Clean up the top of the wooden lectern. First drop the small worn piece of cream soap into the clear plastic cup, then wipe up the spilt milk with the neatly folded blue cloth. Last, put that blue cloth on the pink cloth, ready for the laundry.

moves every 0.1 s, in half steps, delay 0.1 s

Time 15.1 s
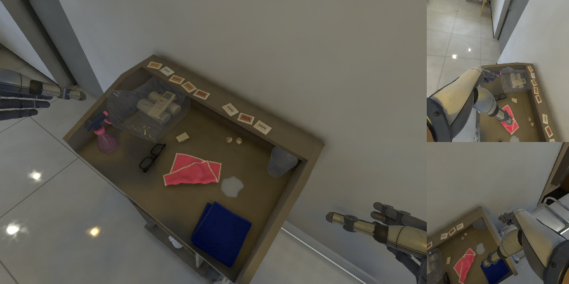C556 R557577272461566564592533521096t515488623i521606624m504606625r487607622l472604602e566576182 L432565318554563555583467456096t515512623i521394624m504394625r487393622l472396602e367553276

hold
Lm500502500
Li498500500m500519499r500511501l500502501
Li496500500m500544485r500542494l502524507
Li495500500m502556462r502564467l506554496
Lm502542456r503552448l507562468
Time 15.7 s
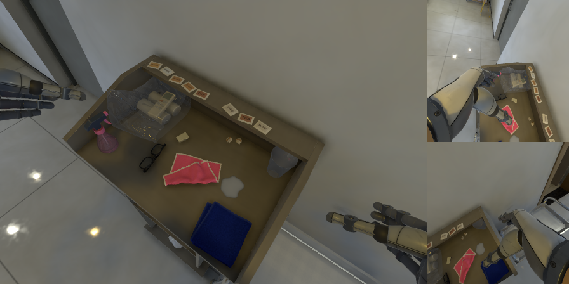C556 R557577272461566564592533521096t515488623i521606624m504606625r487607622l472604602e566576182 L432565318555563555583466456087t515512623i518395624m504426618r487421620l473410608e367553276

Li498500500m502519468r502525456l504539454
Ll502512462
Lm500501493
Lm500500495r500500495l501500494
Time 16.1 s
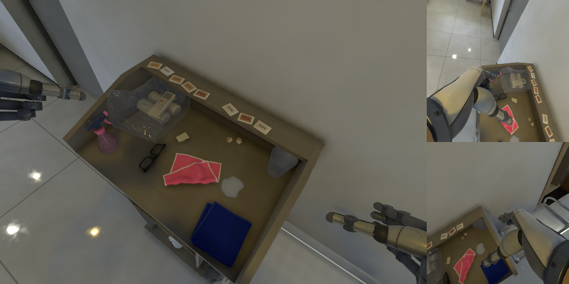C556 R557577272461566564592533521096t515488623i521606624m504606625r487607622l472604602e566576182 L432565318554563555583466456072t515512623i516395624m506457579r490461571l478461563e367552276

R500504500 L500504500r500500498l500500498
R500512500e500512500 L500512500r500500498l500500499e500512500
R500524500e501526502 L500524500r500500498e499524498
R500536500e501536502 L500536500e499536498
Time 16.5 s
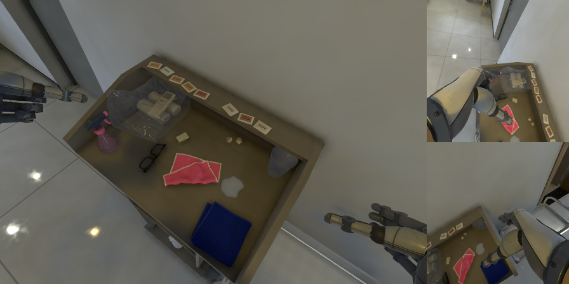C556 R557579272461566564592533521096t515488623i521606624m504606625r487607622l472604602e566577181 L432567318554563555583466456072t515512623i516395624m506456574r490461568l479461560e367554277

R500544500e499542498 L500544500e500544503
R500548500e498542494 L500548500r500499499e500550507
R500542500e499536496 L500542500e501544504
R500542500e500540497 L500544500e501544504
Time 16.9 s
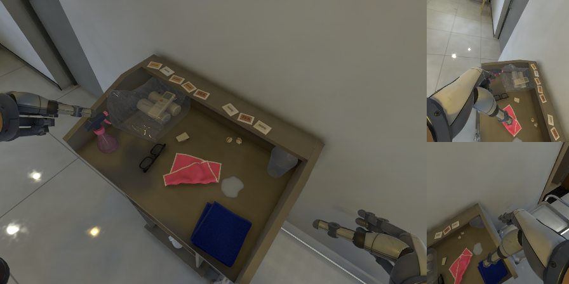C556 R557588272461566564592533521096t515488623i521606624m504606625r487607622l472604602e566585181 L433576318555563555583466456072t515512623i516395624m506456574r490460566l479461560e367563277

R500536500e501538502 L500536500e500536500
R500536500e501538502 L500536500e500536497
R500542500e500542500 L500542500e499542498
R500546500e500544500 L500544500e500544500
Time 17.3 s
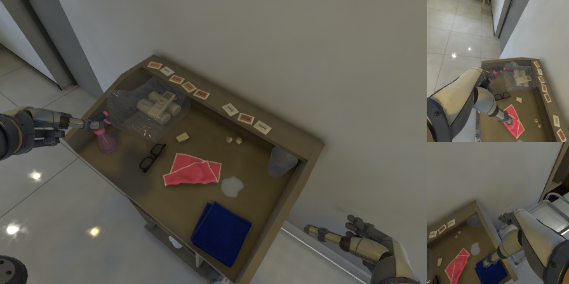C556 R557597272461566564592533521096t515488623i521606624m504606625r487607622l472604602e566594181 L433585318554563555583466456072t515512623i516395624m506456574r490460566l479461560e367572278

R500542500e500542500 L500540500e500542500
R500542500e500542500 L500542500e500542500
R500544500e500544500 L499546498e500544500
R500538500e501540502 L500538500e499540498
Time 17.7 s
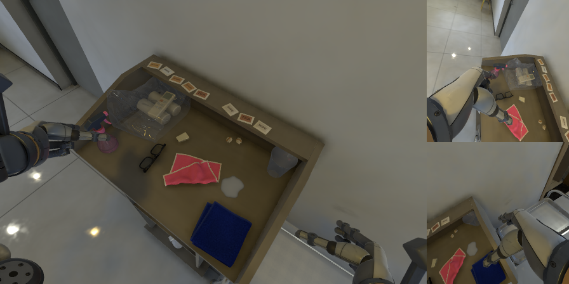C556 R557607272461566564592533521096t515488623i521606624m504606625r487607622l472604602e566604181 L433595318554563555583466456072t515512623i516395624m506456574r490460566l479461560e367582278

R500542500e500542500 L500540500e500542500
R500544500e500544500 L500544500e500544500
R500538500e501542504 L500540500e499538496
R500528500e501540509 L500530500e498526490
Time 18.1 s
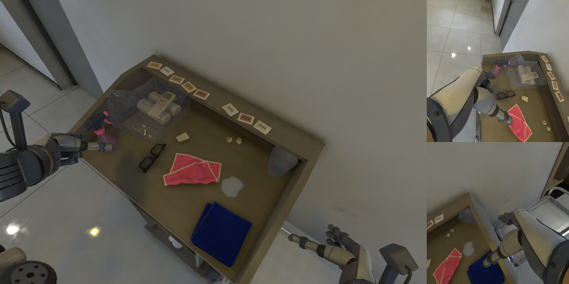C556 R557616272461566564592533521096t515488623i521606624m504606625r487607622l472604602e566613181 L433604318555563555583466456072t515512623i516395624m506456574r490460566l479461560e367591278

R500516500e502524506 L500516500e496514491
Le499504498
hold
hold
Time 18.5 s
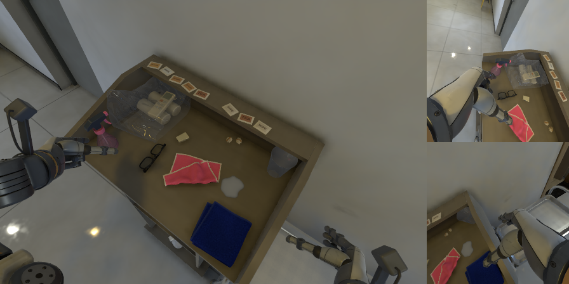C556 R557619272461566564592533521096t515488623i521606624m504606625r487607622l472604602e566618182 L432607318554563555583467456072t515512623i516395624m506456574r490460566l479461560e367595276

hold
hold
L502506510501504502500t500491501i499509501
L504512524501510502500t500488501i499511501e501526512
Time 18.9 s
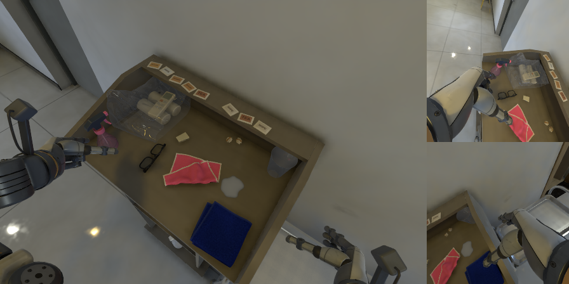C556 R557619272461566564592533521096t515488623i521606624m504606625r487607622l472604602e566618182 L433607318555563555583467456072t515512623i516395624m506456574r490460566l479461560e367595276

L509522540502516503500t500487501i500513501e500542517
L514528551503520505500t500488500i500513500e500540514
L522534560505526507500t500487500i500513500e494516495
L524542569506530508500t500487500i500512500e489496481
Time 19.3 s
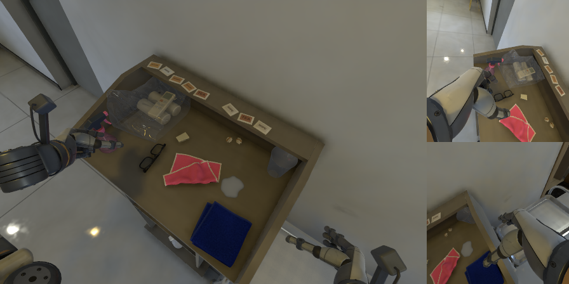C556 R557619272461566564592533521096t515488623i521606624m504606625r487607622l472604602e566618182 L436612327560564548577470444047t515496624i515412625m506456574r490460566l479461560e367602280

L525546571506528508500t500498500i500501500e497498495
L528550568507524510500t500488499i501512499m500500499r500500499l500500499e509516520
L536558565507518510500t500497500i500505500m501500500r500500501l501500500
L539560560507512510500r500500501
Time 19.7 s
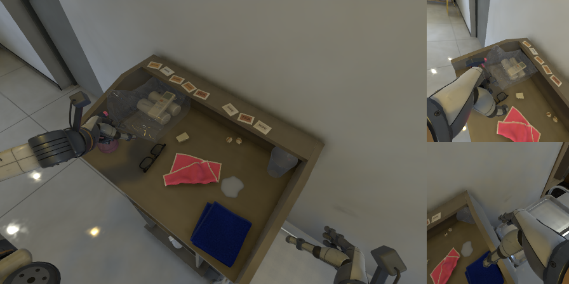C556 R557619272461566564592533521096t515488623i521606624m504606625r487607622l472604602e566618182 L442623342564567537566477428030t515485624i515423625m506456574r490460566l478461559e367604280

L540562555508508511500t500494500i500506500r501500500
L544566552508508511500t501480496i502520495m500500497r500500497l500500498
L544566550507508510500t500494499i500505499m499500500r500500499l500500499e547558540
L545568547507508510500t499505501i499492501r500500501l500500501e544550532
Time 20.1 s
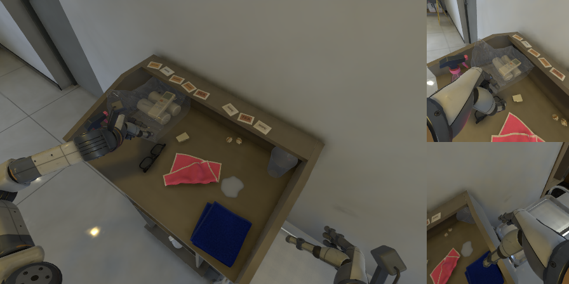C556 R557619272461566564592533521096t515488623i521606624m504606625r487607622l472604602e566618182 L451636354562570536561486422011t516472623i516437623m507456573r490460565l479461559e376618291

L541568545508506511500t499512502l500500501
L537570543508506511500m500500501r500500501
L533570538507508510500
L527566532506506508500
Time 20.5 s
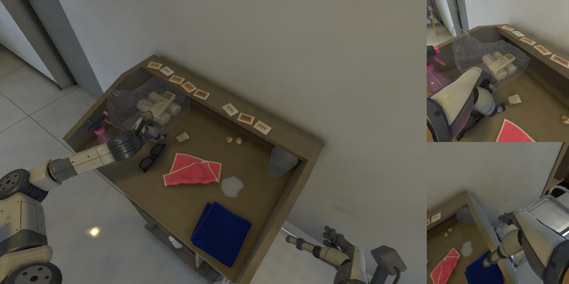C556 R557619272461566564592533521096t515488623i521606624m504606625r487607622l472604602e567618182 L460651363558573536557495418027t515482624i515425625m506456574r490460566l479461559e385628298

L520554525505504507500
L513538515503504505500
L506520508
L501508502
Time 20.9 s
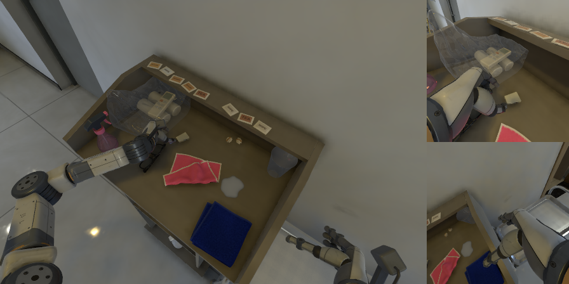C556 R557619272461566564592533521096t515488623i521606624m504606625r487607622l472604602e567618182 L464661368556574536554500416027t515482624i515424625m506457574r490460566l479461559e390634299

hold
hold
L501500502
L508506504
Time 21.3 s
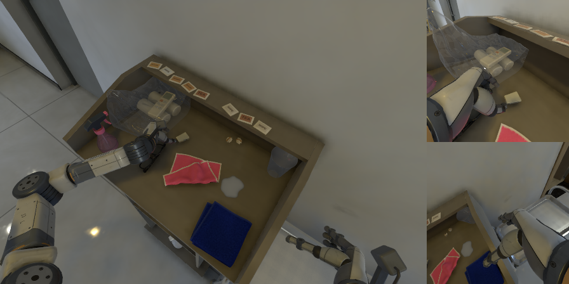C556 R557619272461566564592533521096t515488623i521606624m504606625r487607622l472604602e567618182 L464662368556574536554500416027t515482624i515424625m506457574r490460566l479461559e391635299

L516514509
L527524515
L537532518
L533534516
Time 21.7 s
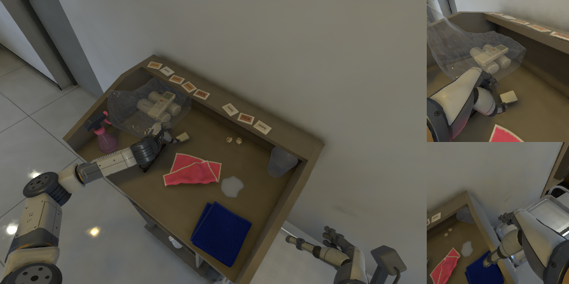C556 R557619272461566564592533521096t515488623i521606624m504606625r487607622l472604602e566618182 L469665371556574536554500416027t515482624i515424625m506457574r490460566l479461559e395637300

L522532511
L511528505
L503524500
L500514500
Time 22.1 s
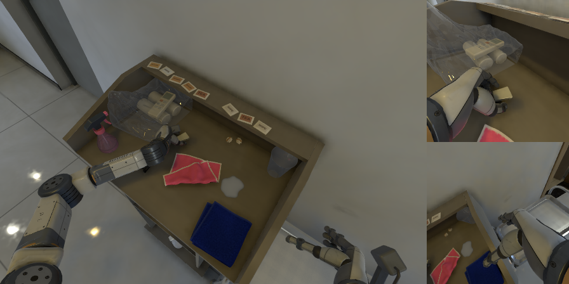C556 R557619272461566564592533521096t515488623i521606624m504606625r487607622l472604602e567618182 L473671373557574536554500416027t515483624i515425625m506457574r490460566l479461559e401641301

hold
hold
Li500499500
Lt498499500
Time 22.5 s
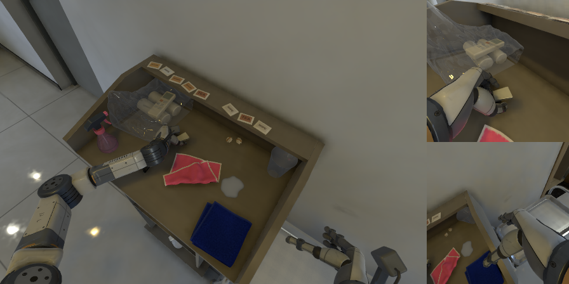C556 R557619272461566564592533521096t515488623i521606624m504606625r487607622l472604602e567618182 L473671373557574537554500416027t516483624i515425625m506457574r490460566l479461559e400642301

hold
L500510500t499495500i500504500
L500504500
L501500502
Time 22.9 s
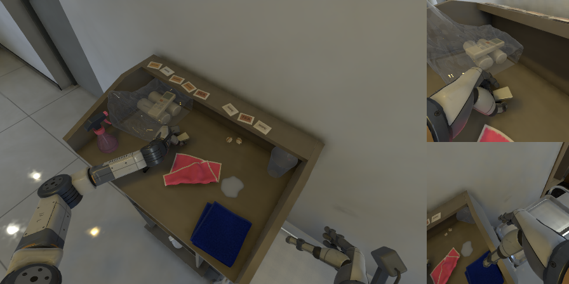C556 R557619272461566564592533521096t515488623i521606624m504606625r487607622l472604602e566618182 L473671373557574537554500416026t516481624i515425625m506457574r490460566l479461559e400642301

Lt499496500i500504500
Lt499496500i500504500
Lt499496500i500504500
Lt499496500i500504500
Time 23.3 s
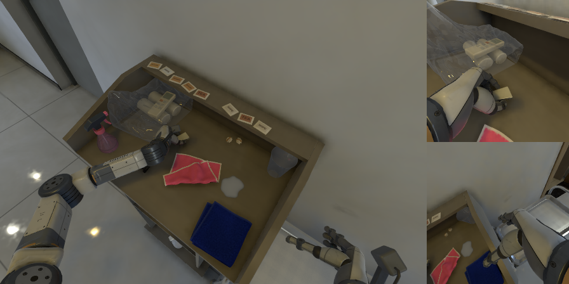C556 R557619272461566564592533521096t515488623i521606624m504606625r487607622l472604602e566618182 L473671373556574536554500416019t516477625i516430625m506457574r490460566l479461559e401642301

Lt499495500i500504500
Lt499495500i500504500
Lt499498499i500501499
Lt499494498i500506498m500500498r500500498l500500499
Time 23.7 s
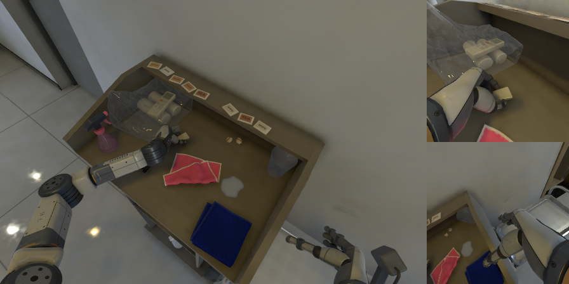C556 R557619272461566564592533521096t515488623i521606624m504606625r487607622l472604602e567618182 L473671373556574536554500416015t516474625i516432626m506457574r490460566l479461559e401642301

L500496500t499496499i500504499m500500497r500500497l500500497
L500484500
L500466500m500500497r500500497
L500450500m500500497r500499498l500499498
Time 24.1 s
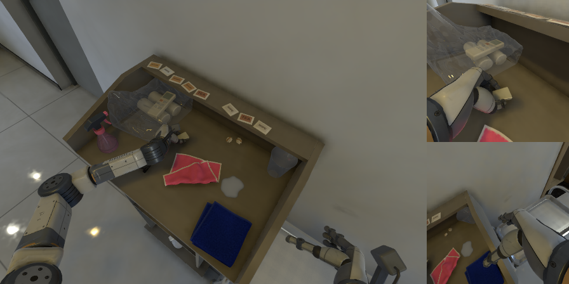C556 R557619272461566564592533521096t515488623i521606624m504606625r487607622l472604602e566618182 L473669373556574536554500416015t515474625i515433625m506456572r490460563l479461557e401641301

L502434499499498496500t501496499m500500497
L503420498500498493500
L518420487500500493500
L541428471500500493500
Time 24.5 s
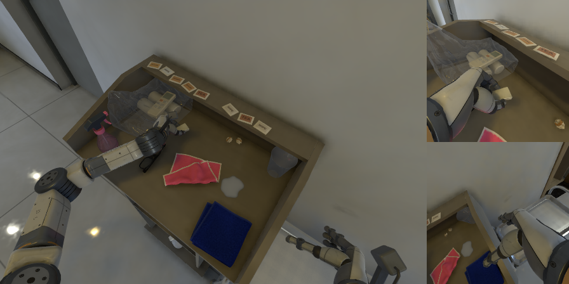C556 R557619272461566564592533521096t515488623i521606624m504606625r487607622l472604602e566618182 L474654372558572537555498417015t516474624i515433625m506456568r490459562l478460555e401637303

L561448455498498494500r500499499
L573468447499498496500
L579484442501498494500
L581490441500498493500e561486514
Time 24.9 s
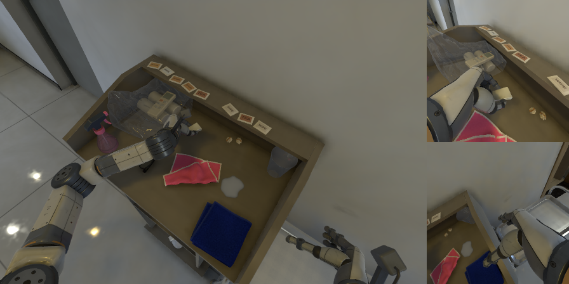C556 R557619272461566564592533521096t515488623i521606624m504606625r487607622l472604602e567618182 L488644362561570538556495417015t516474624i515433625m506456568r490458561l478460555e410635307

L583492440500500493500e555468516
L583492440501500494500e559460515
L583494440501498494500e566462510
L581492441500498493500e569460505
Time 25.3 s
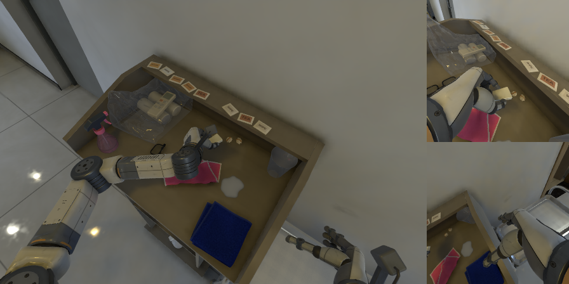C556 R557619272461566564592533521096t515488623i521606624m504606625r487607622l472604602e566618182 L506642349564566539557493418015t516474624i515433625m506456568r490458561l478460555e424630310

L581492438498500494500e573454500
L578492441499500496500e571452494
L580492440501500494500e576452486
L580492440500500493500e580446478
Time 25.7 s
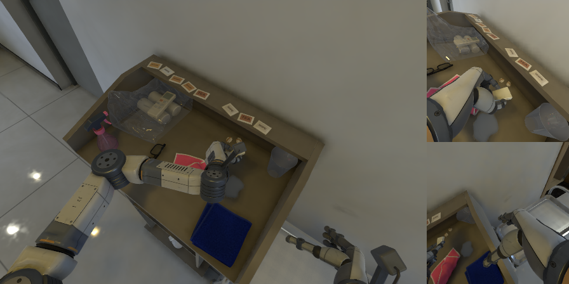C556 R557619272461566564592533521096t515488623i521606624m504606625r487607622l472604602e567618182 L524640336567563539557490418015t516474624i515433625m506456568r490458561l478460555e440620310

Re500502500 L581492438498498494500e580448468
L583492440498498494500e585452458
L578496455501500494500e576464455
L575500475501500494500
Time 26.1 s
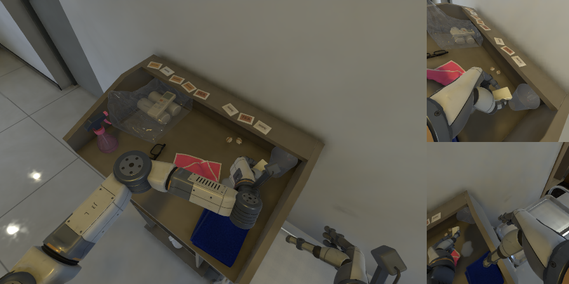C556 R557619272461566564592533521096t515488623i521606624m504606625r487607622l472604602e566618182 L542639323569560540558487419015t516474624i515433625m506456568r490458561l478460555e458609303

L561502494
L537504508t500495499i500506499m500500499r499500499l500500499
L515504514t501494499i501507499m500499498r499500498l500499498
L504502509t500495499i500506499
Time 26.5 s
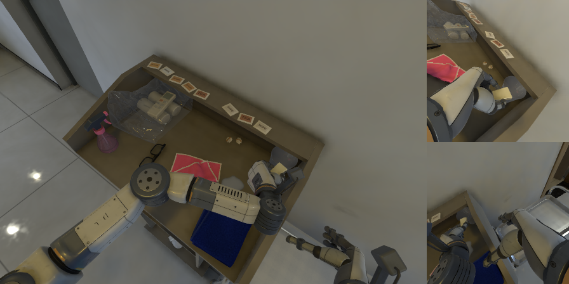C556 R557619272461566564592533521096t515488623i521606624m504606625r487607622l472604602e566618181 L553639323570559540558486419014t516474624i515433625m506456568r490458560l478460555e469608295

Lt500496499i501503499r500500499
Ll501500501
Lm500501501r500500501l501501501
L502500506
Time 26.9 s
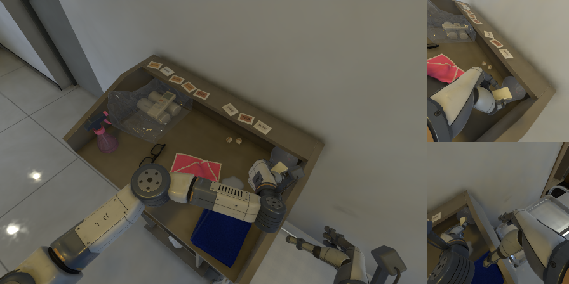C556 R557619272461566564592533521096t515488623i521606624m504606625r487607622l472604602e566618181 L553639323570559540557486419015t516474624i515432625m506455566r490458559l478459554e469608294

L509502516502500499500
L515506526503498498500
L520508535505498497500
L522508538
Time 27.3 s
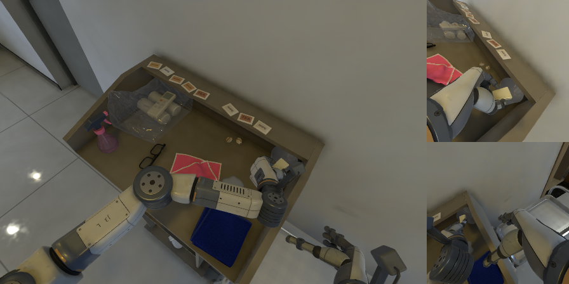C556 R557619272461566564592533521096t515488623i521606624m504606625r487607622l472604602e566618181 L556640328571558541558487420014t516474624i516432625m506456567r490459560l479460554e471609293

L520506535502500499500
L517504527i500505499
L515502521t500495499i500506499
L510500515t500496499i500505499m500499499r500500499
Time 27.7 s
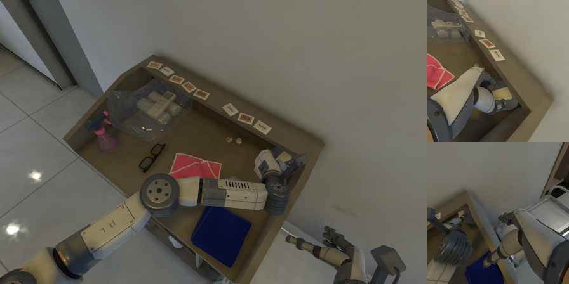C556 R557619272461566564592533521096t515488623i521606624m504606625r487607622l472604602e566618181 L560641335571557542558487419014t516474624i515432625m506456567r490459560l479460554e474611290

Lt500497499i500504499
Lm500500501r501500500
Lr500500501
L501500502t501496500
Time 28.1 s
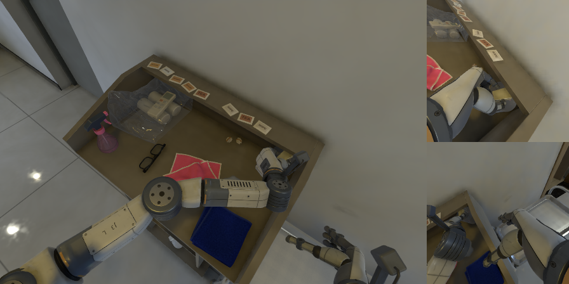C556 R557619272461566564592533521096t515488623i521606624m504606625r487607622l472604602e566618181 L561641336571557542558487419015t515474624i515433625m506456567r490459560l479460554e476611288

hold
hold
Lt500498500i500502500
Lt500500499i500501500
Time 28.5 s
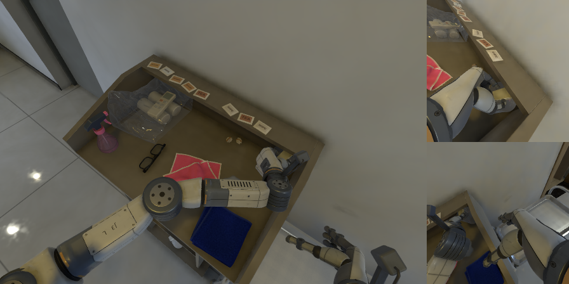C556 R557619272461566564592533521096t515488623i521606624m504606625r487607622l472604602e566618181 L561641336571556542558487419015t516474625i515433625m506456568r490459560l479460554e476611288

Lt500502499i500498500
Lt500505500i500496500
Lt499511500i500489500m500500502r500500501l500500501
Lt499522500i500478500m500501503r500500502l500500502
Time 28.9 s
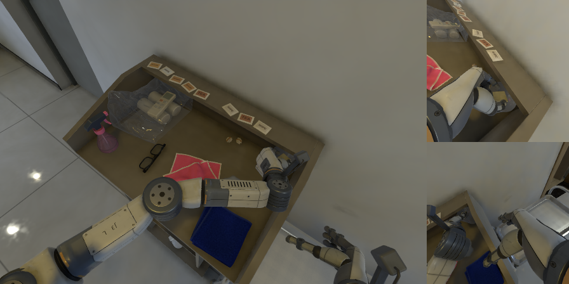C556 R557619272461566564592533521096t515488623i521606624m504606625r487607622l472604602e566618181 L561641336571556542558487419020t516477624i515430625m506456568r490459560l479460554e476611288

Lt499522500i500478500m500500505
Lr500500502l500500502
Lr500500502l500500502
Lm500500501r500500502
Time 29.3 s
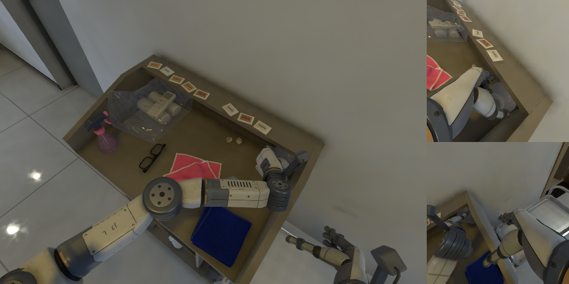C556 R557619272461566564592533521096t515488623i521606624m504606625r487607622l472604602e566618181 L561641336571556542558487419054t515500624i515406625m506457573r490459563l478460557e476611288

Lm500500501r500500502l500500502
hold
Lr500501501
Lr500501501l501501501
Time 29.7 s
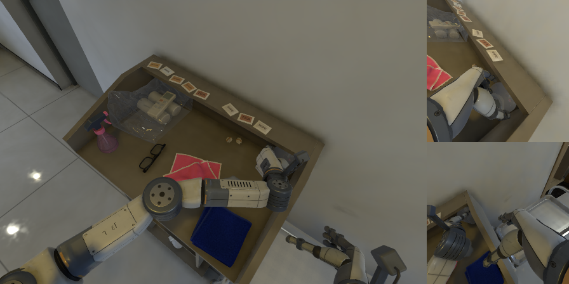C556 R557619272461566564592533521096t515488623i521606624m504606625r487607622l472604602e566618181 L561641336571556542558487419055t515501624i515406625m506457574r490459565l478460559e476611288

L495498493
L490498485
L478496472
L466496455
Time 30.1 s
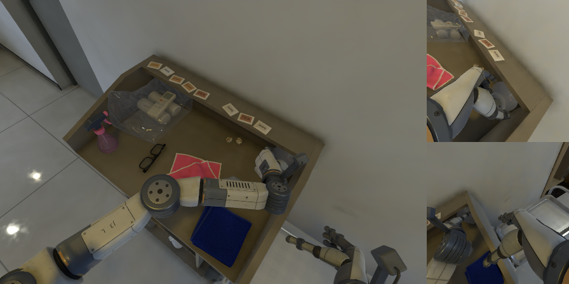C556 R557619272461566564592533521096t515488623i521606624m504606625r487607622l472604602e566618181 L560641334571556542558487419055t515501624i515406625m506456574r490460566l479461560e475611289

L454498444501502504500
L444504437501508509500
L435508435499514513500
L430512434498516514500
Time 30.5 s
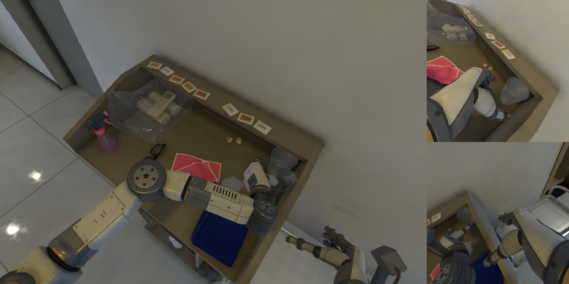C556 R557619272461566564592533521096t515488623i521606624m504606625r487607622l472604602e566618181 L549641321570559539555490417055t515501624i515406625m506456574r490460566l479461560e467608297

L428516431499518516500e458486527
L428516431499518516500e462474519
L426516432497518517500e469476514
L426518432498518518500e474468508
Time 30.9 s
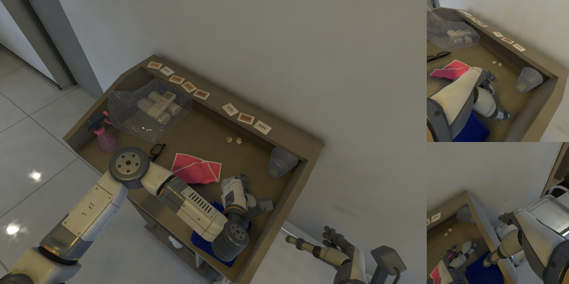C556 R557619272461566564592533521096t515488623i521606624m504606625r487607622l472604602e566619182 L532645305568567530544495410055t515501624i515406625m506456574r490460566l479461560e457605303

L429518433499516516500e484456499
L428522431499516516500e491458494
L434528436499516516500e499462491
L443538447499516516500e505482494
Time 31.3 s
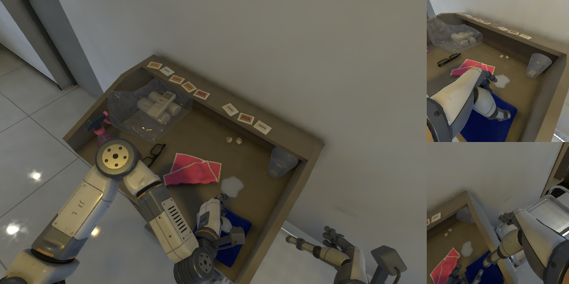C556 R557619272461566564592533521096t515488623i521606624m504606625r487607622l472604602e566619182 L516649290564574521533498406055t515501624i515406625m506456574r490460566l479461560e453597303

L459540463499516516500e507496495
L480536482498512514500e503508500
L494524495499508508500e501510502
L499512498e501504502
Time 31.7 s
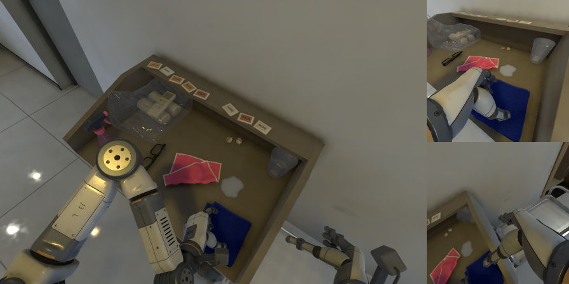C556 R557619272461566564592533521096t515488623i521606624m504606625r487607622l472604602e566619182 L509657283558581514523500403055t515501624i515406625m506456574r490460566l479461560e454595302

hold
hold
hold
L506508501
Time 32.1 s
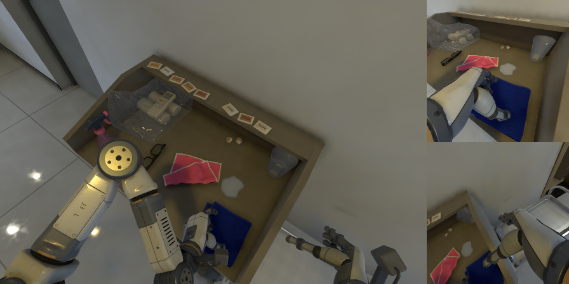C556 R557619272461566564592533521096t515488623i521606624m504606625r487607622l472604602e566618182 L508658283557581513522500403055t515501624i515406625m506456574r490460566l479461560e454596303

L509518503
L515530504
L515536504
L511536502
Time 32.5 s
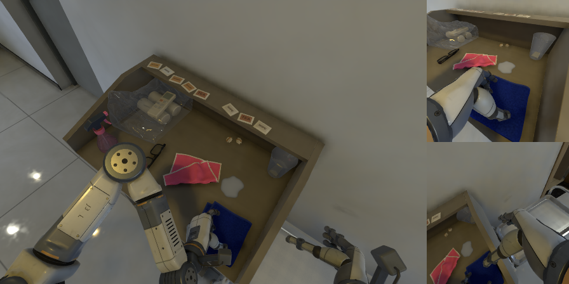C556 R557619272461566564592533521096t515488623i521606624m504606625r487607622l472604602e566618182 L511663284557581513522500403055t515501624i515406625m506456574r490460566l479461560e456598302

L506532501
L503526500
L500522500
L500512500
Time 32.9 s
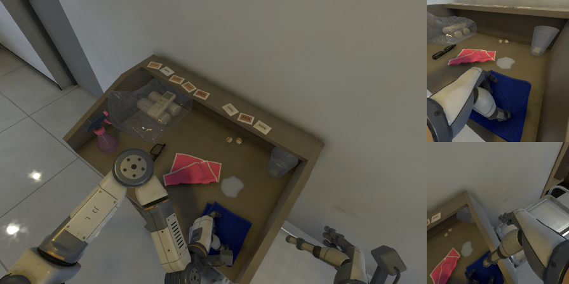C556 R557619272461566564592533521096t515488623i521606624m504606625r487607622l472604602e566618182 L512669284557581513522500403055t515501624i515406625m506456574r490460566l479461560e458603302

hold
hold
Lt499494500i500505500
hold
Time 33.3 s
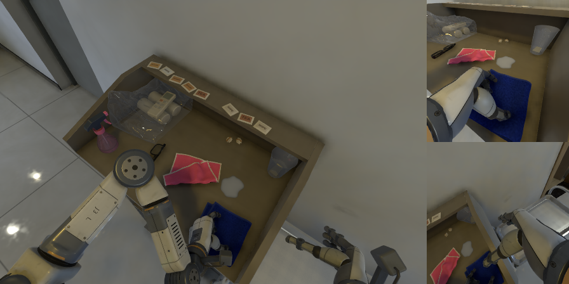C556 R557619272461566564592533521096t515488623i521606624m504606625r487607622l472604602e566618182 L512670284558581513522500403055t515501624i515406625m506456574r490460566l479461560e459603302

Li500506500
Lt499494500i500506500
Lt499494500i500506500
Lt499494500i500507500
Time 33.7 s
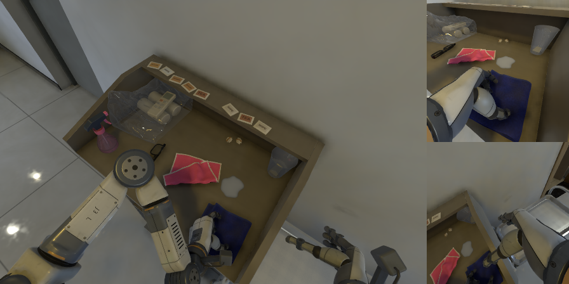C556 R557619272461566564592533521096t515488623i521606624m504606625r487607622l472604602e566618182 L512670284558581513522500403049t516497624i515410625m506456574r490460566l479461560e459603302

Lt499494500i500507500
Lt499494500i500507500
Lt498494500i499506500
Lt498494500i499506500
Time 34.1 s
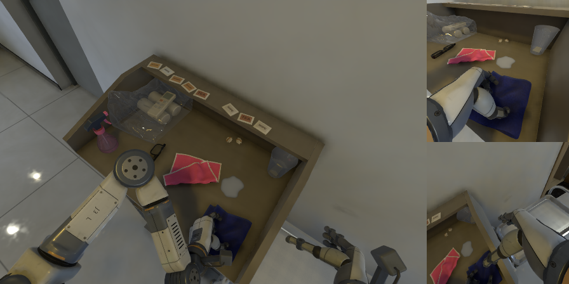C556 R557619272461566564592533521096t515488623i521606624m504606625r487607622l472604602e566618182 L512670284558581513522500403042t517493624i516416625m506456574r490460566l479461560e459603302

Li499506500
Lt499495500
Lt498500500i500505500
Li500505500
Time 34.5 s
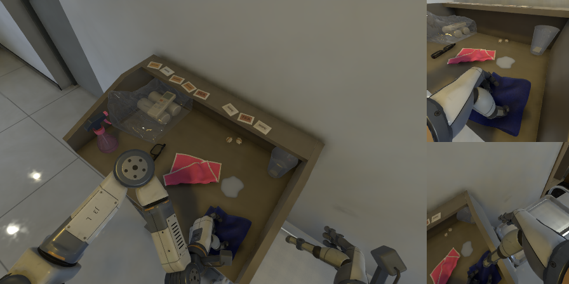C556 R557619272461566564592533521096t515488623i521606624m504606625r487607622l472604602e566618182 L512670284558581513522500403037t517490624i515420625m506456574r490460566l479461560e459603302

hold
L500504500i500505500
Li500505500
hold
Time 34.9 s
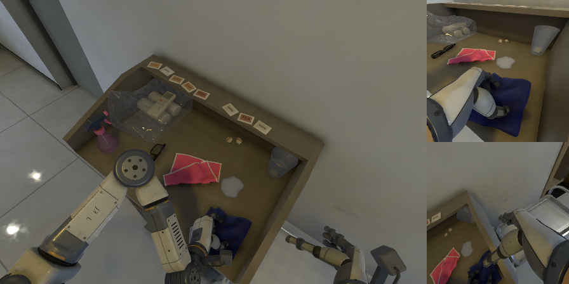C556 R557619272461566564592533521096t515488623i521606624m504606625r487607622l472604602e566618182 L512670284558581513522500403036t516491624i515423625m506456574r490460566l479461560e459603302

Li500505500
Li500505500
Li500505500
Li500505500
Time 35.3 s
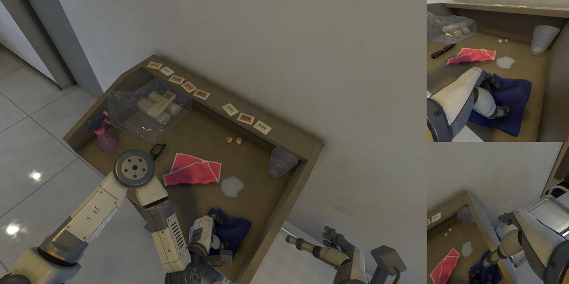C556 R557619272461566564592533521096t515488623i521606624m504606625r487607622l472604602e566618182 L512670284558581513522500403035t516491624i515426626m506456574r490460566l479461560e459603302

Li500506500
hold
Li500506499
Li500507499
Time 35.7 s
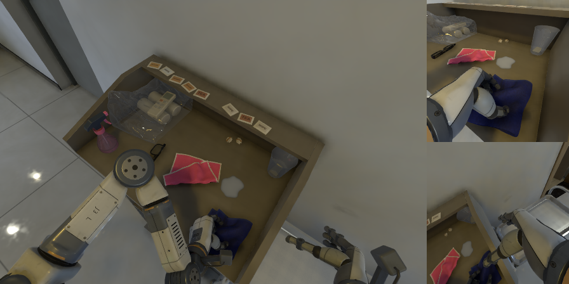C556 R557619272461566564592533521096t515488623i521606624m504606625r487607622l472604602e566618182 L512670284558581513522500403033t516491624i516430626m506456574r490460566l479461560e459603302

hold
hold
Li500504500
Li500504500
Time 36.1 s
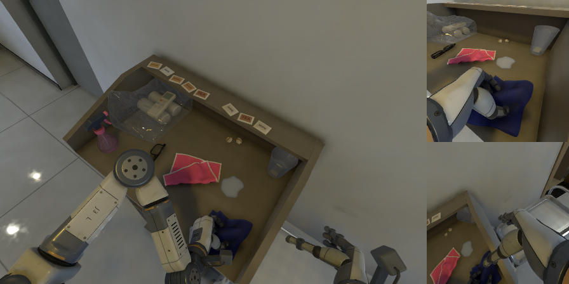C556 R557619272461566564592533521096t515488623i521606624m504606625r487607622l472604602e566618182 L512670284558581513522500403031t516491624i516435625m506456574r490460566l479461560e459603302

Li500505500
Li500506500
Li500506500
Li501507499
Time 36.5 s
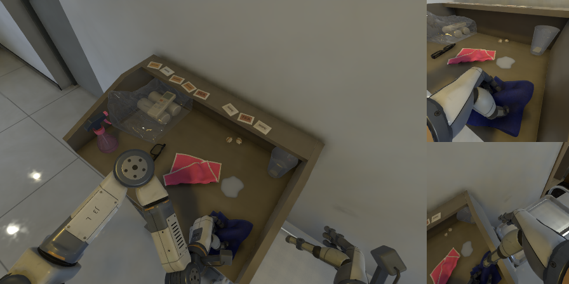C556 R557619272461566564592533521096t515488623i521606624m504606625r487607622l472604602e566618182 L512670284558581513522500403029t516491624i516438626m506456574r490460566l479461560e459603302

Li501508499
hold
Li500506500
Li501506499
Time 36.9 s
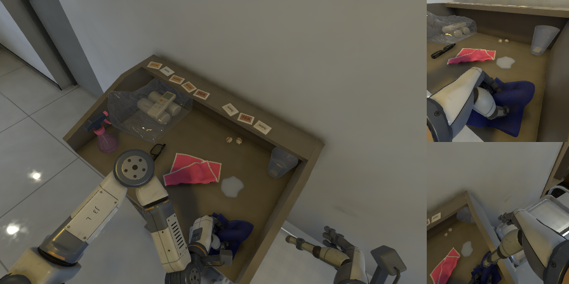C556 R557619272461566564592533521096t515488623i521606624m504606625r487607622l472604602e566618182 L512670284558581513522500403026t516491624i516444626m506456574r490460566l479461560e459603302

Li501507499
Li501507498
Lt500483499i502513495m500500499r500500499l500500499
Lt501469495i505525488m500500497r500500497l500500497
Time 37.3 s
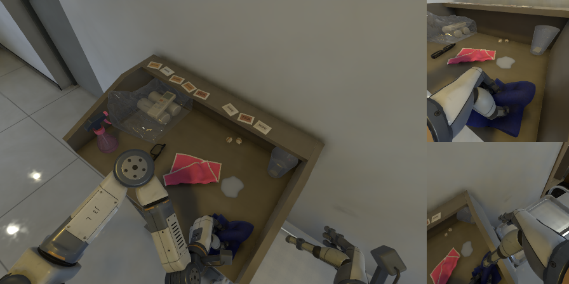C556 R557619272461566564592533521096t515488623i521606624m504606625r487607622l472604602e566618182 L512670284558581513522500403023t516491624i517449625m506456574r490460566l479461560e459603302

Lt502459490i507532481l501500497
Lt502463489i507529481m500500497r500500497
Lt502462488i507530480m500500497r500500497l501499497
Lt502461488m500500497
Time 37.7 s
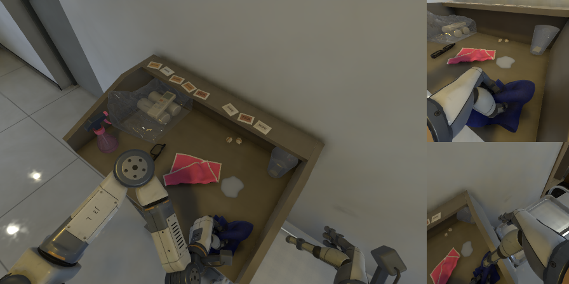C556 R557619272461566564592533521096t515488623i521606624m504606625r487607622l472604602e566618182 L512670284558581513522500403011t517483624i518456623m507456571r490460562l479461557e459603302

Lm500500497r500500497
Lt503460487m500500497r500500497l500500498
Lt503459486m500500497l500500498
Lm500500497r500499497l500500498
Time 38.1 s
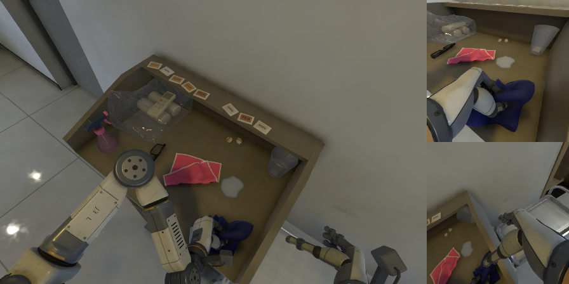C556 R557619272461566564592533521096t515488623i521606624m504606625r487607622l472604602e566618182 L512670284558581513522500402010t516481624i518455624m507456567r490460559l479460554e459603302

L498496504m500500497l500499498
L500484507m500499498
L500466514500498503500r499499499
L502448520500500503500t503460486m500499499l500499499
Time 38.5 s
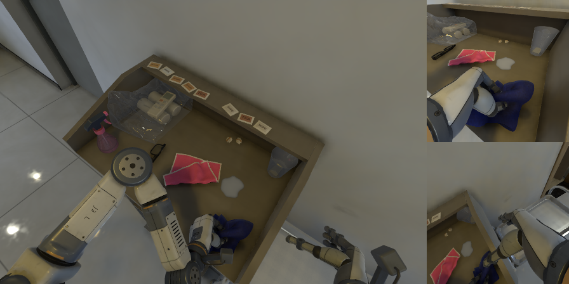C556 R557619272461566564592533521096t515488623i521606624m504606625r487607622l472604602e566618182 L512668285557581513522500403010t516480625i518455624m507456563r490459557l479459551e458602302

L505446538500500503500r499498499
L508458560501500504500
L509476579499500506500
L511492592
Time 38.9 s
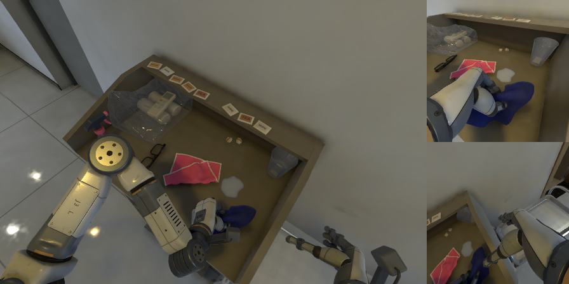C556 R557619272461566564592533521096t515488623i521606624m504606625r487607622l472604602e566618182 L514658295555583513523500403010t516480625i518454624m507455563r490457556l478458551e449595305

L510502595500500503500
L510504591501500504500
L508504575
L505502550
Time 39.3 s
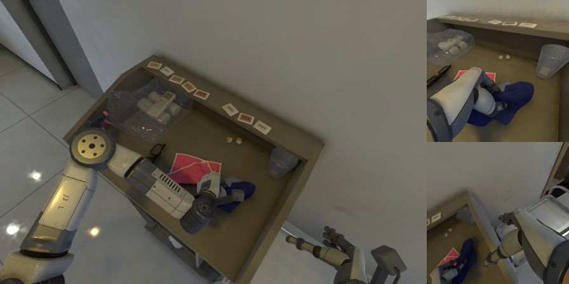C556 R557619272461566564592533521096t515488623i521606624m504606625r487607622l472604602e566618182 L516658315552585512523500403010t516480625i518454624m507455563r490457556l478458551e439595308

L504500527500500500500
L501500509
hold
hold
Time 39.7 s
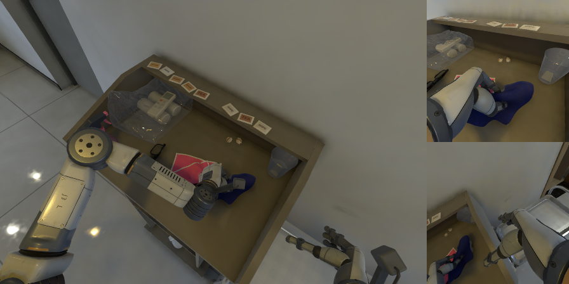C556 R557619272461566564592533521096t515488623i521606624m504606625r487607622l472604602e566618182 L517658320552585512522500403010t516480625i518454624m507455563r490457556l478458551e437596309

L500500500
hold
L500506503
L499518506
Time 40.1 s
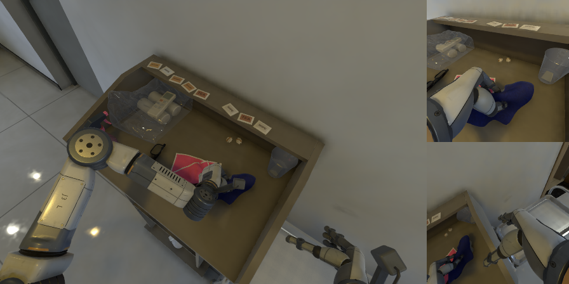C556 R557619272461566564592533521096t515488623i521606624m504606625r487607622l472604602e566618182 L517658320552585512523500403010t516480625i518454624m507455563r490457556l478458551e437596309

L497532509
L497544509
L499544508
L502540503
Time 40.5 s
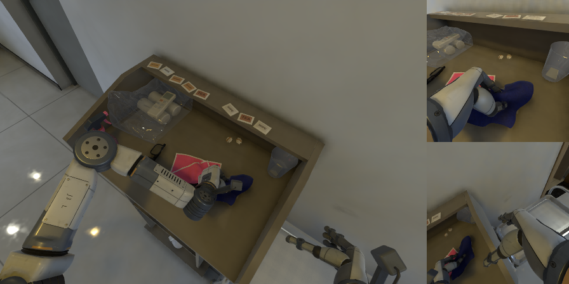C556 R557619272461566564592533521096t515488623i521606624m504606625r487607622l472604602e566618182 L516666322552585512523500403010t516480625i518454624m507455563r490457556l478458551e438599309

L509530492
L521516478
L533512474
L540510484
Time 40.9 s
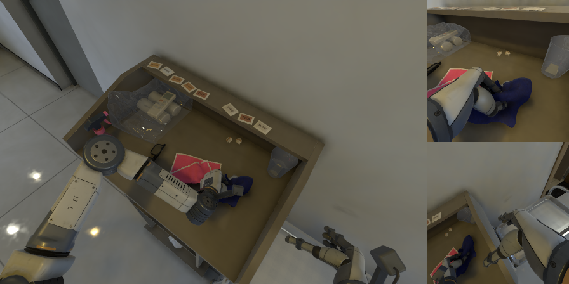C556 R557619272461566564592533521096t515488623i521606624m504606625r487607622l472604602e566618182 L519670320552584512523500403010t516479625i518454624m507455563r490457556l478458551e441603309

L542510498
L540510511
L534510525e523502491
L526508533
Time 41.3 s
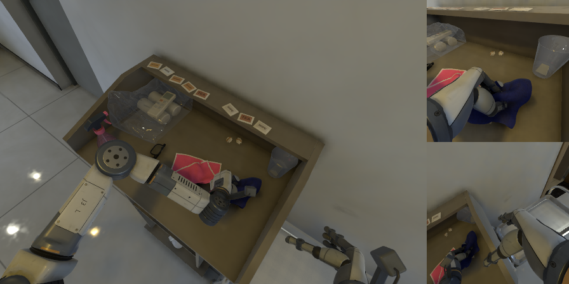C556 R557619272461566564592533521096t515488623i521606624m504606625r487607622l472604602e566618182 L527670321552584512522500403010t516480625i518454624m507455563r490457556l478458551e448604307

L514508541
L501510543
L485508537
L469508529
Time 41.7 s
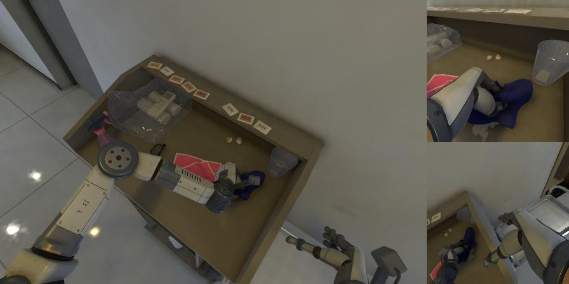C556 R557619272461566564592533521096t515488623i521606624m504606625r487607622l472604602e566618182 L529670328553584511522499402010t516480625i518454624m507455563r490457556l478458551e449604307

L458510512
L454508490
L459508470
L468510457
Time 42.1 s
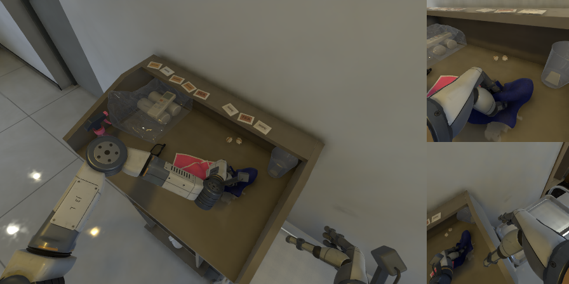C556 R557619272461566564592533521096t515488623i521606624m504606625r487607622l472604602e566618182 L521670329553584512523500403010t516480625i518454624m507455563r490457556l478458551e442603309

L483510451
L498510448
L518510453
L536510465
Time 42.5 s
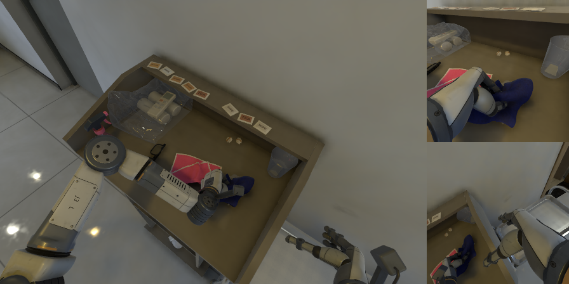C556 R557619272461566564592533521096t515488623i521606624m504606625r487607622l472604602e566618182 L519670320553584513523500403010t516479625i517454624m507455563r490457556l478458551e441603309

L547508484
L546508507
L540510526
L529508541
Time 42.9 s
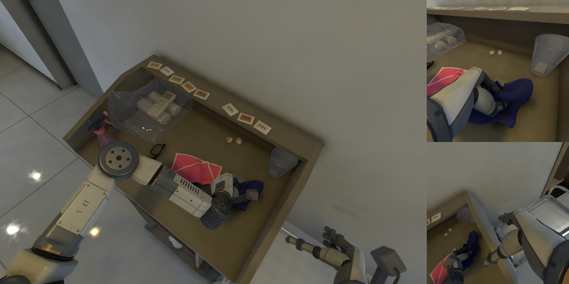C556 R557619272461566564592533521096t515488623i521606624m504606625r487607622l472604602e566618182 L528670319552584512523500403010t516479625i517454624m507455563r490457556l478458551e449604307

L515508550
L502508555
L486508554
L472510547
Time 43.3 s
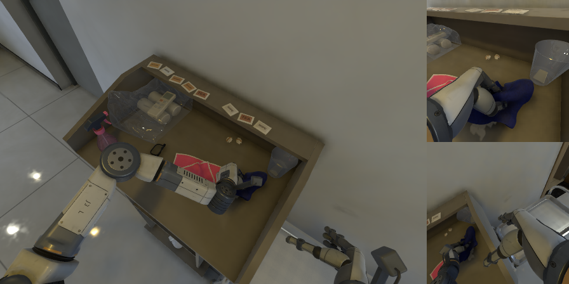C556 R557619272461566564592533521096t515488623i521606624m504606625r487607622l472604602e566618182 L531670328553584511522499402010t516480625i518454624m507455563r490457556l478458551e449605307

L459508536
L452508521
L452508504
L456508486e470490506
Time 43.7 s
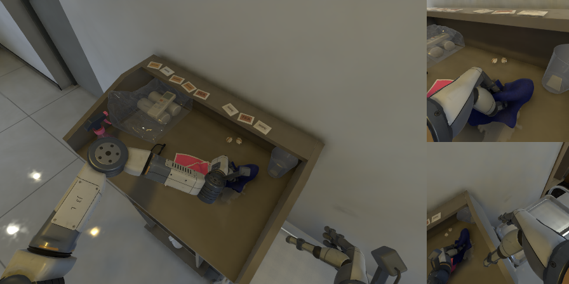C556 R557619272461566564592533521096t515488623i521606624m504606625r487607622l472604602e566618182 L523670334553584512522499402010t516479625i517454624m507455563r490457556l478458551e442605309

L465502478e478488503
L477490477e486484500
L484468484
L492444491
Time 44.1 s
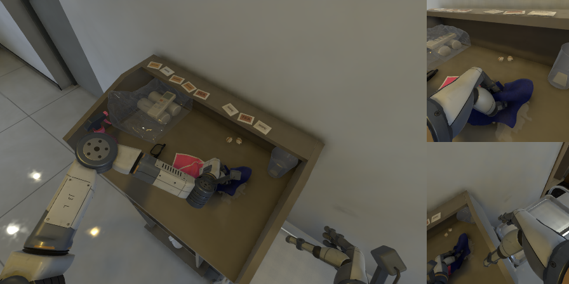C556 R557619272461566564592533521096t515488623i521606624m504606625r487607622l472604602e566619182 L516668330552584512523500403010t516479625i517454624m507455563r490457556l478458551e437602310

L486434500
L466440507
L440454515
L417476521
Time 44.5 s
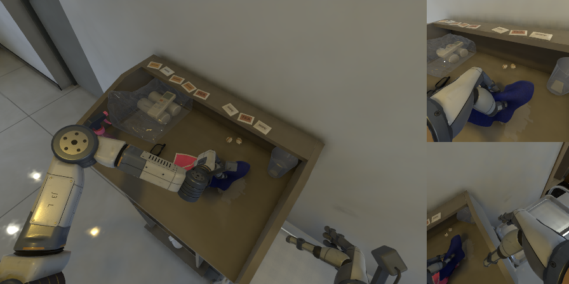C556 R557619272461566564592533521096t515488623i521606624m504606625r487607622l472604602e566619182 L511655331552584512523500403010t516479625i517454624m507455563r490457556l478458551e430595309

L408490525501500502500
L409496524
L425496518
L449498511e446504486
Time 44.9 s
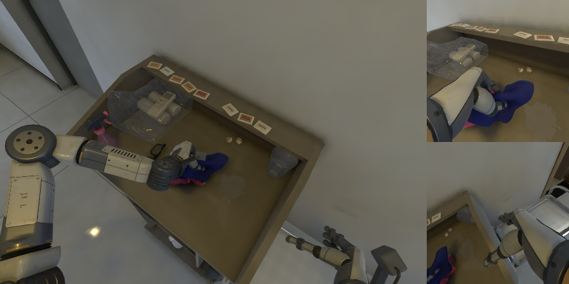C556 R557619272461566564592533521096t515488623i521606624m504606625r487607622l472604602e566619182 L491652335552585512523500403010t516479625i517454624m507455563r490457556l478458551e409596308

L471498508
hold
hold
hold
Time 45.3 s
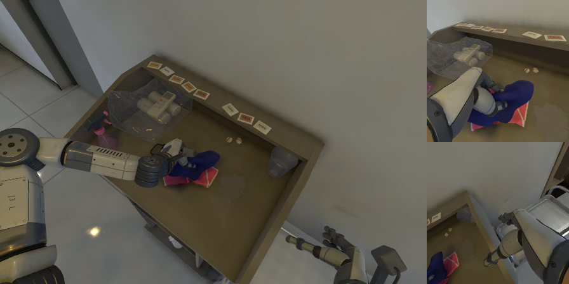C556 R557619272461566564592533521096t515488623i521606624m504606625r487607622l472604602e566619182 L486652336552585512522500403010t516479625i517454624m507455563r490457556l478458551e401596306

hold
hold
hold
L497510502
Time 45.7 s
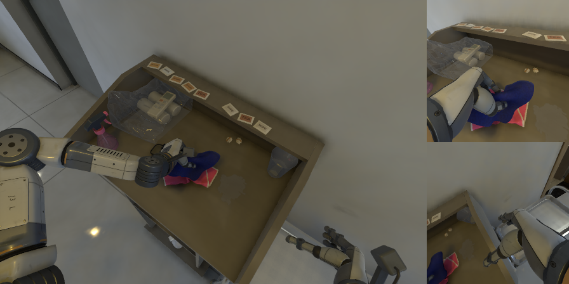C556 R557619272461566564592533521096t515488623i521606624m504606625r487607622l472604602e566619182 L486652336552585512523500403010t516479625i517454624m507455563r490457556l478458551e401596306

L496520505
L496530505
L496536505
L497540502
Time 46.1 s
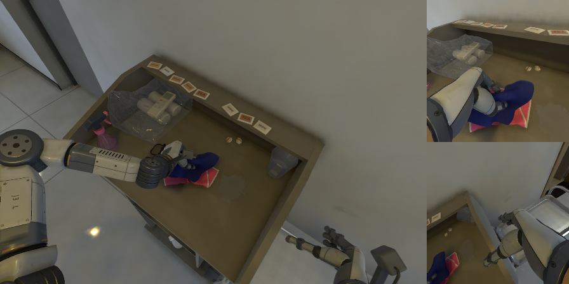C556 R557619272461566564592533521096t515488623i521606624m504606625r487607622l472604602e566619182 L486657337552585512523500403010t516479625i517454624m507455563r490457556l478458551e401598306

L498540501
L500532500
L502522499
L500512497
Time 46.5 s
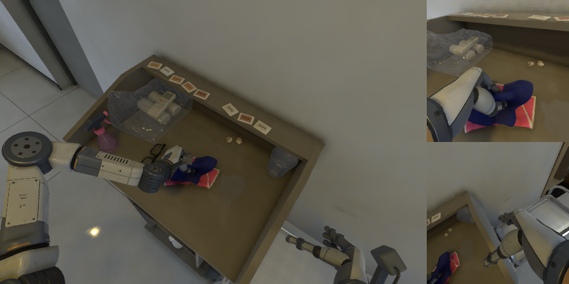C556 R557619272461566564592533521096t515488623i521606624m504606625r487607622l472604602e566618182 L485664338552585512523500403010t516479625i517454624m507455563r490457556l478458551e402602308

hold
L500502500
hold
hold
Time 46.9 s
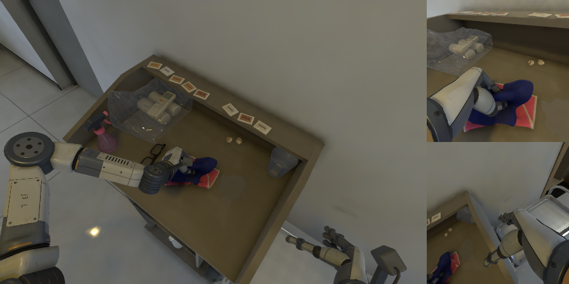C556 R557619272461566564592533521096t515488623i521606624m504606625r487607622l472604602e566619182 L485665337552585512523500403010t516479625i517454624m507455563r490457556l478458551e403602308

hold
L500498500t502466490i505525485m500500501r500500501l500500501
L500496500t500491500i500495501m500501505r500501504l500500503
L500494500t499519501i497455503m500501509r500502508l501502507
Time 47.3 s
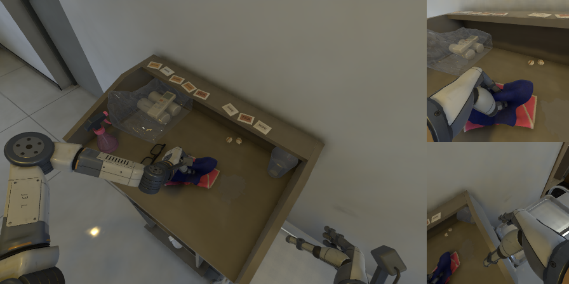C556 R557619272461566564592533521096t515488623i521606624m504606625r487607622l472604602e566619182 L485665337552585512523500403010t516479625i517453624m507455563r490457556l478458551e403602308

L500492500t500530499i498446500m500499508r500501506l501502504
L500490500t500535496i499444493m500500506l500501503
L500488500t500522496i501474494m500500504r500500502l500500502
L500486500t499508498i500494498r500500502
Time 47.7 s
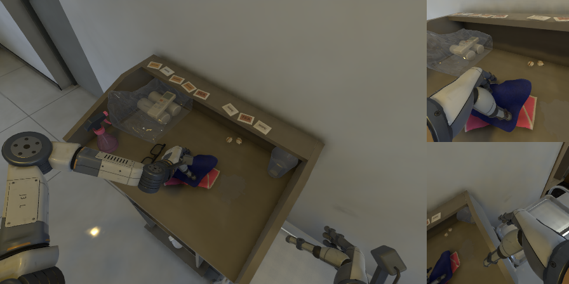C556 R557619272461566564592533521096t515488623i521606624m504606625r487607622l472604602e566619182 L485663337552585512523500403069t516509624i515394624m507456573r490459563l478460557e402602308

L500486500
L500490500r500500502l501500501
Lr500501501
hold
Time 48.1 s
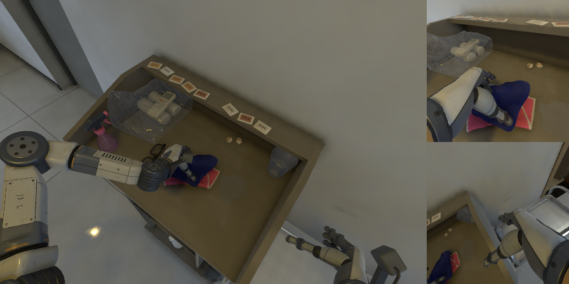C556 R557619272461566564592533521096t515488623i521606624m504606625r487607622l472604602e566619182 L485661337552585512523500403072t515513623i515395624m507456574r490459565l479460558e402601307

Ll500501501
hold
L500490500
L500476500e499482496
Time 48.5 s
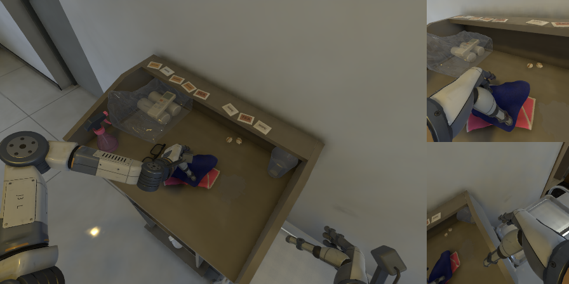C556 R557619272461566564592533521096t515488623i521606624m504606625r487607622l472604602e566619182 L485661337552585512523500403072t515513623i515395624m507456574r490460566l478461559e402601307

L500454500
L499438498499500498500
L494422492499500496500
L490414485501500494500
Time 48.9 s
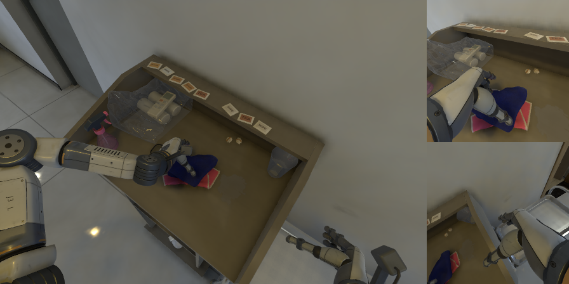C556 R557619272461566564592533521096t515488623i521606624m504606625r487607622l472604602e566619182 L485650337553584512523500403072t515512623i515395624m507456574r490460566l478461560e400597306

L485410479
L483412473500500497500
L483422473501500494500
L484432477e480482482
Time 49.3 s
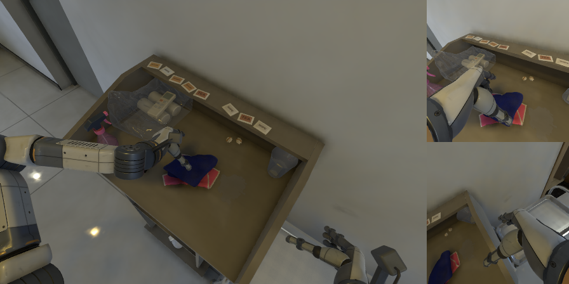C556 R557619272461566564592533521096t515488623i521606624m504606625r487607622l472604602e566619182 L482630332555582513523500403072t515512623i515395624m507456574r490460566l478461560e394592301

L489450484500502497500e485484486
L493470490
L498488497
L500496500
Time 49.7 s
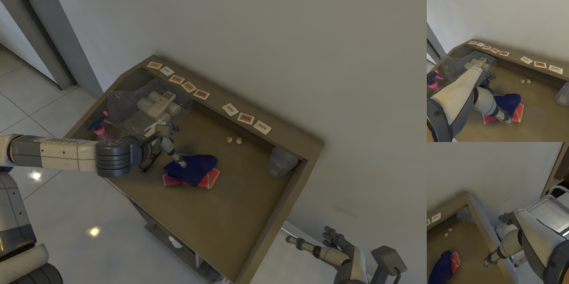C556 R557619272461566564592533521096t515488623i521606624m504606625r487607622l472604602e566618182 L480621329557581513522501403072t515512623i515395624m507456574r490460566l478461560e390590299

hold
hold
hold
hold
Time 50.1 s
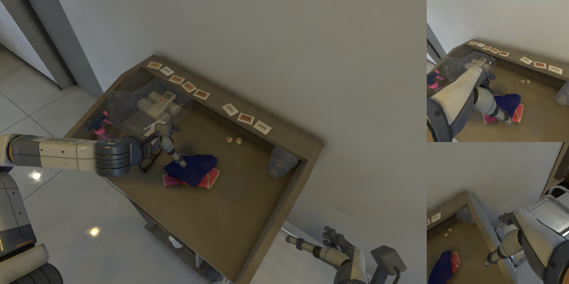C556 R557619272461566564592533521096t515488623i521606624m504606625r487607622l472604602e566618182 L480620329557581513522500403072t515512623i515395624m507456574r490460566l478461560e390589298

hold
hold
hold
hold
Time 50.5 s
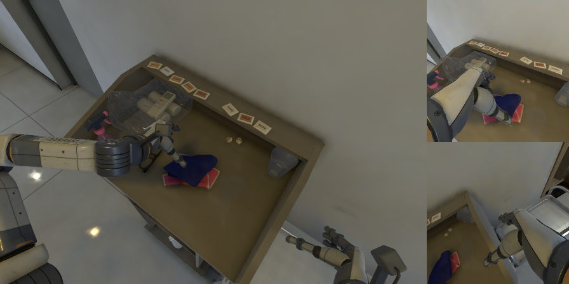C556 R557619272461566564592533521096t515488623i521606624m504606625r487607622l472604602e566618182 L480621329557581513522500403072t515512623i515395624m507456574r490460566l478461560e390589298

hold
hold
hold
hold
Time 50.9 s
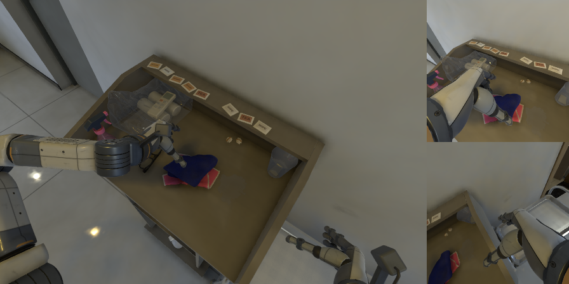C556 R557619272461566564592533521096t515488623i521606624m504606625r487607622l472604602e566618182 L480621329557581513522500403072t515512623i515395624m507456574r490460566l478461560e390589299

hold
hold
hold
hold
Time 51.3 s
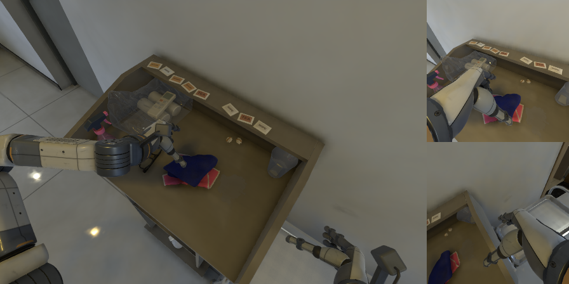C556 R557619272461566564592533521096t515488623i521606624m504606625r487607622l472604602e566618182 L480621329557581513522500403072t515512623i515395624m507456574r490460566l478461560e390589299

done
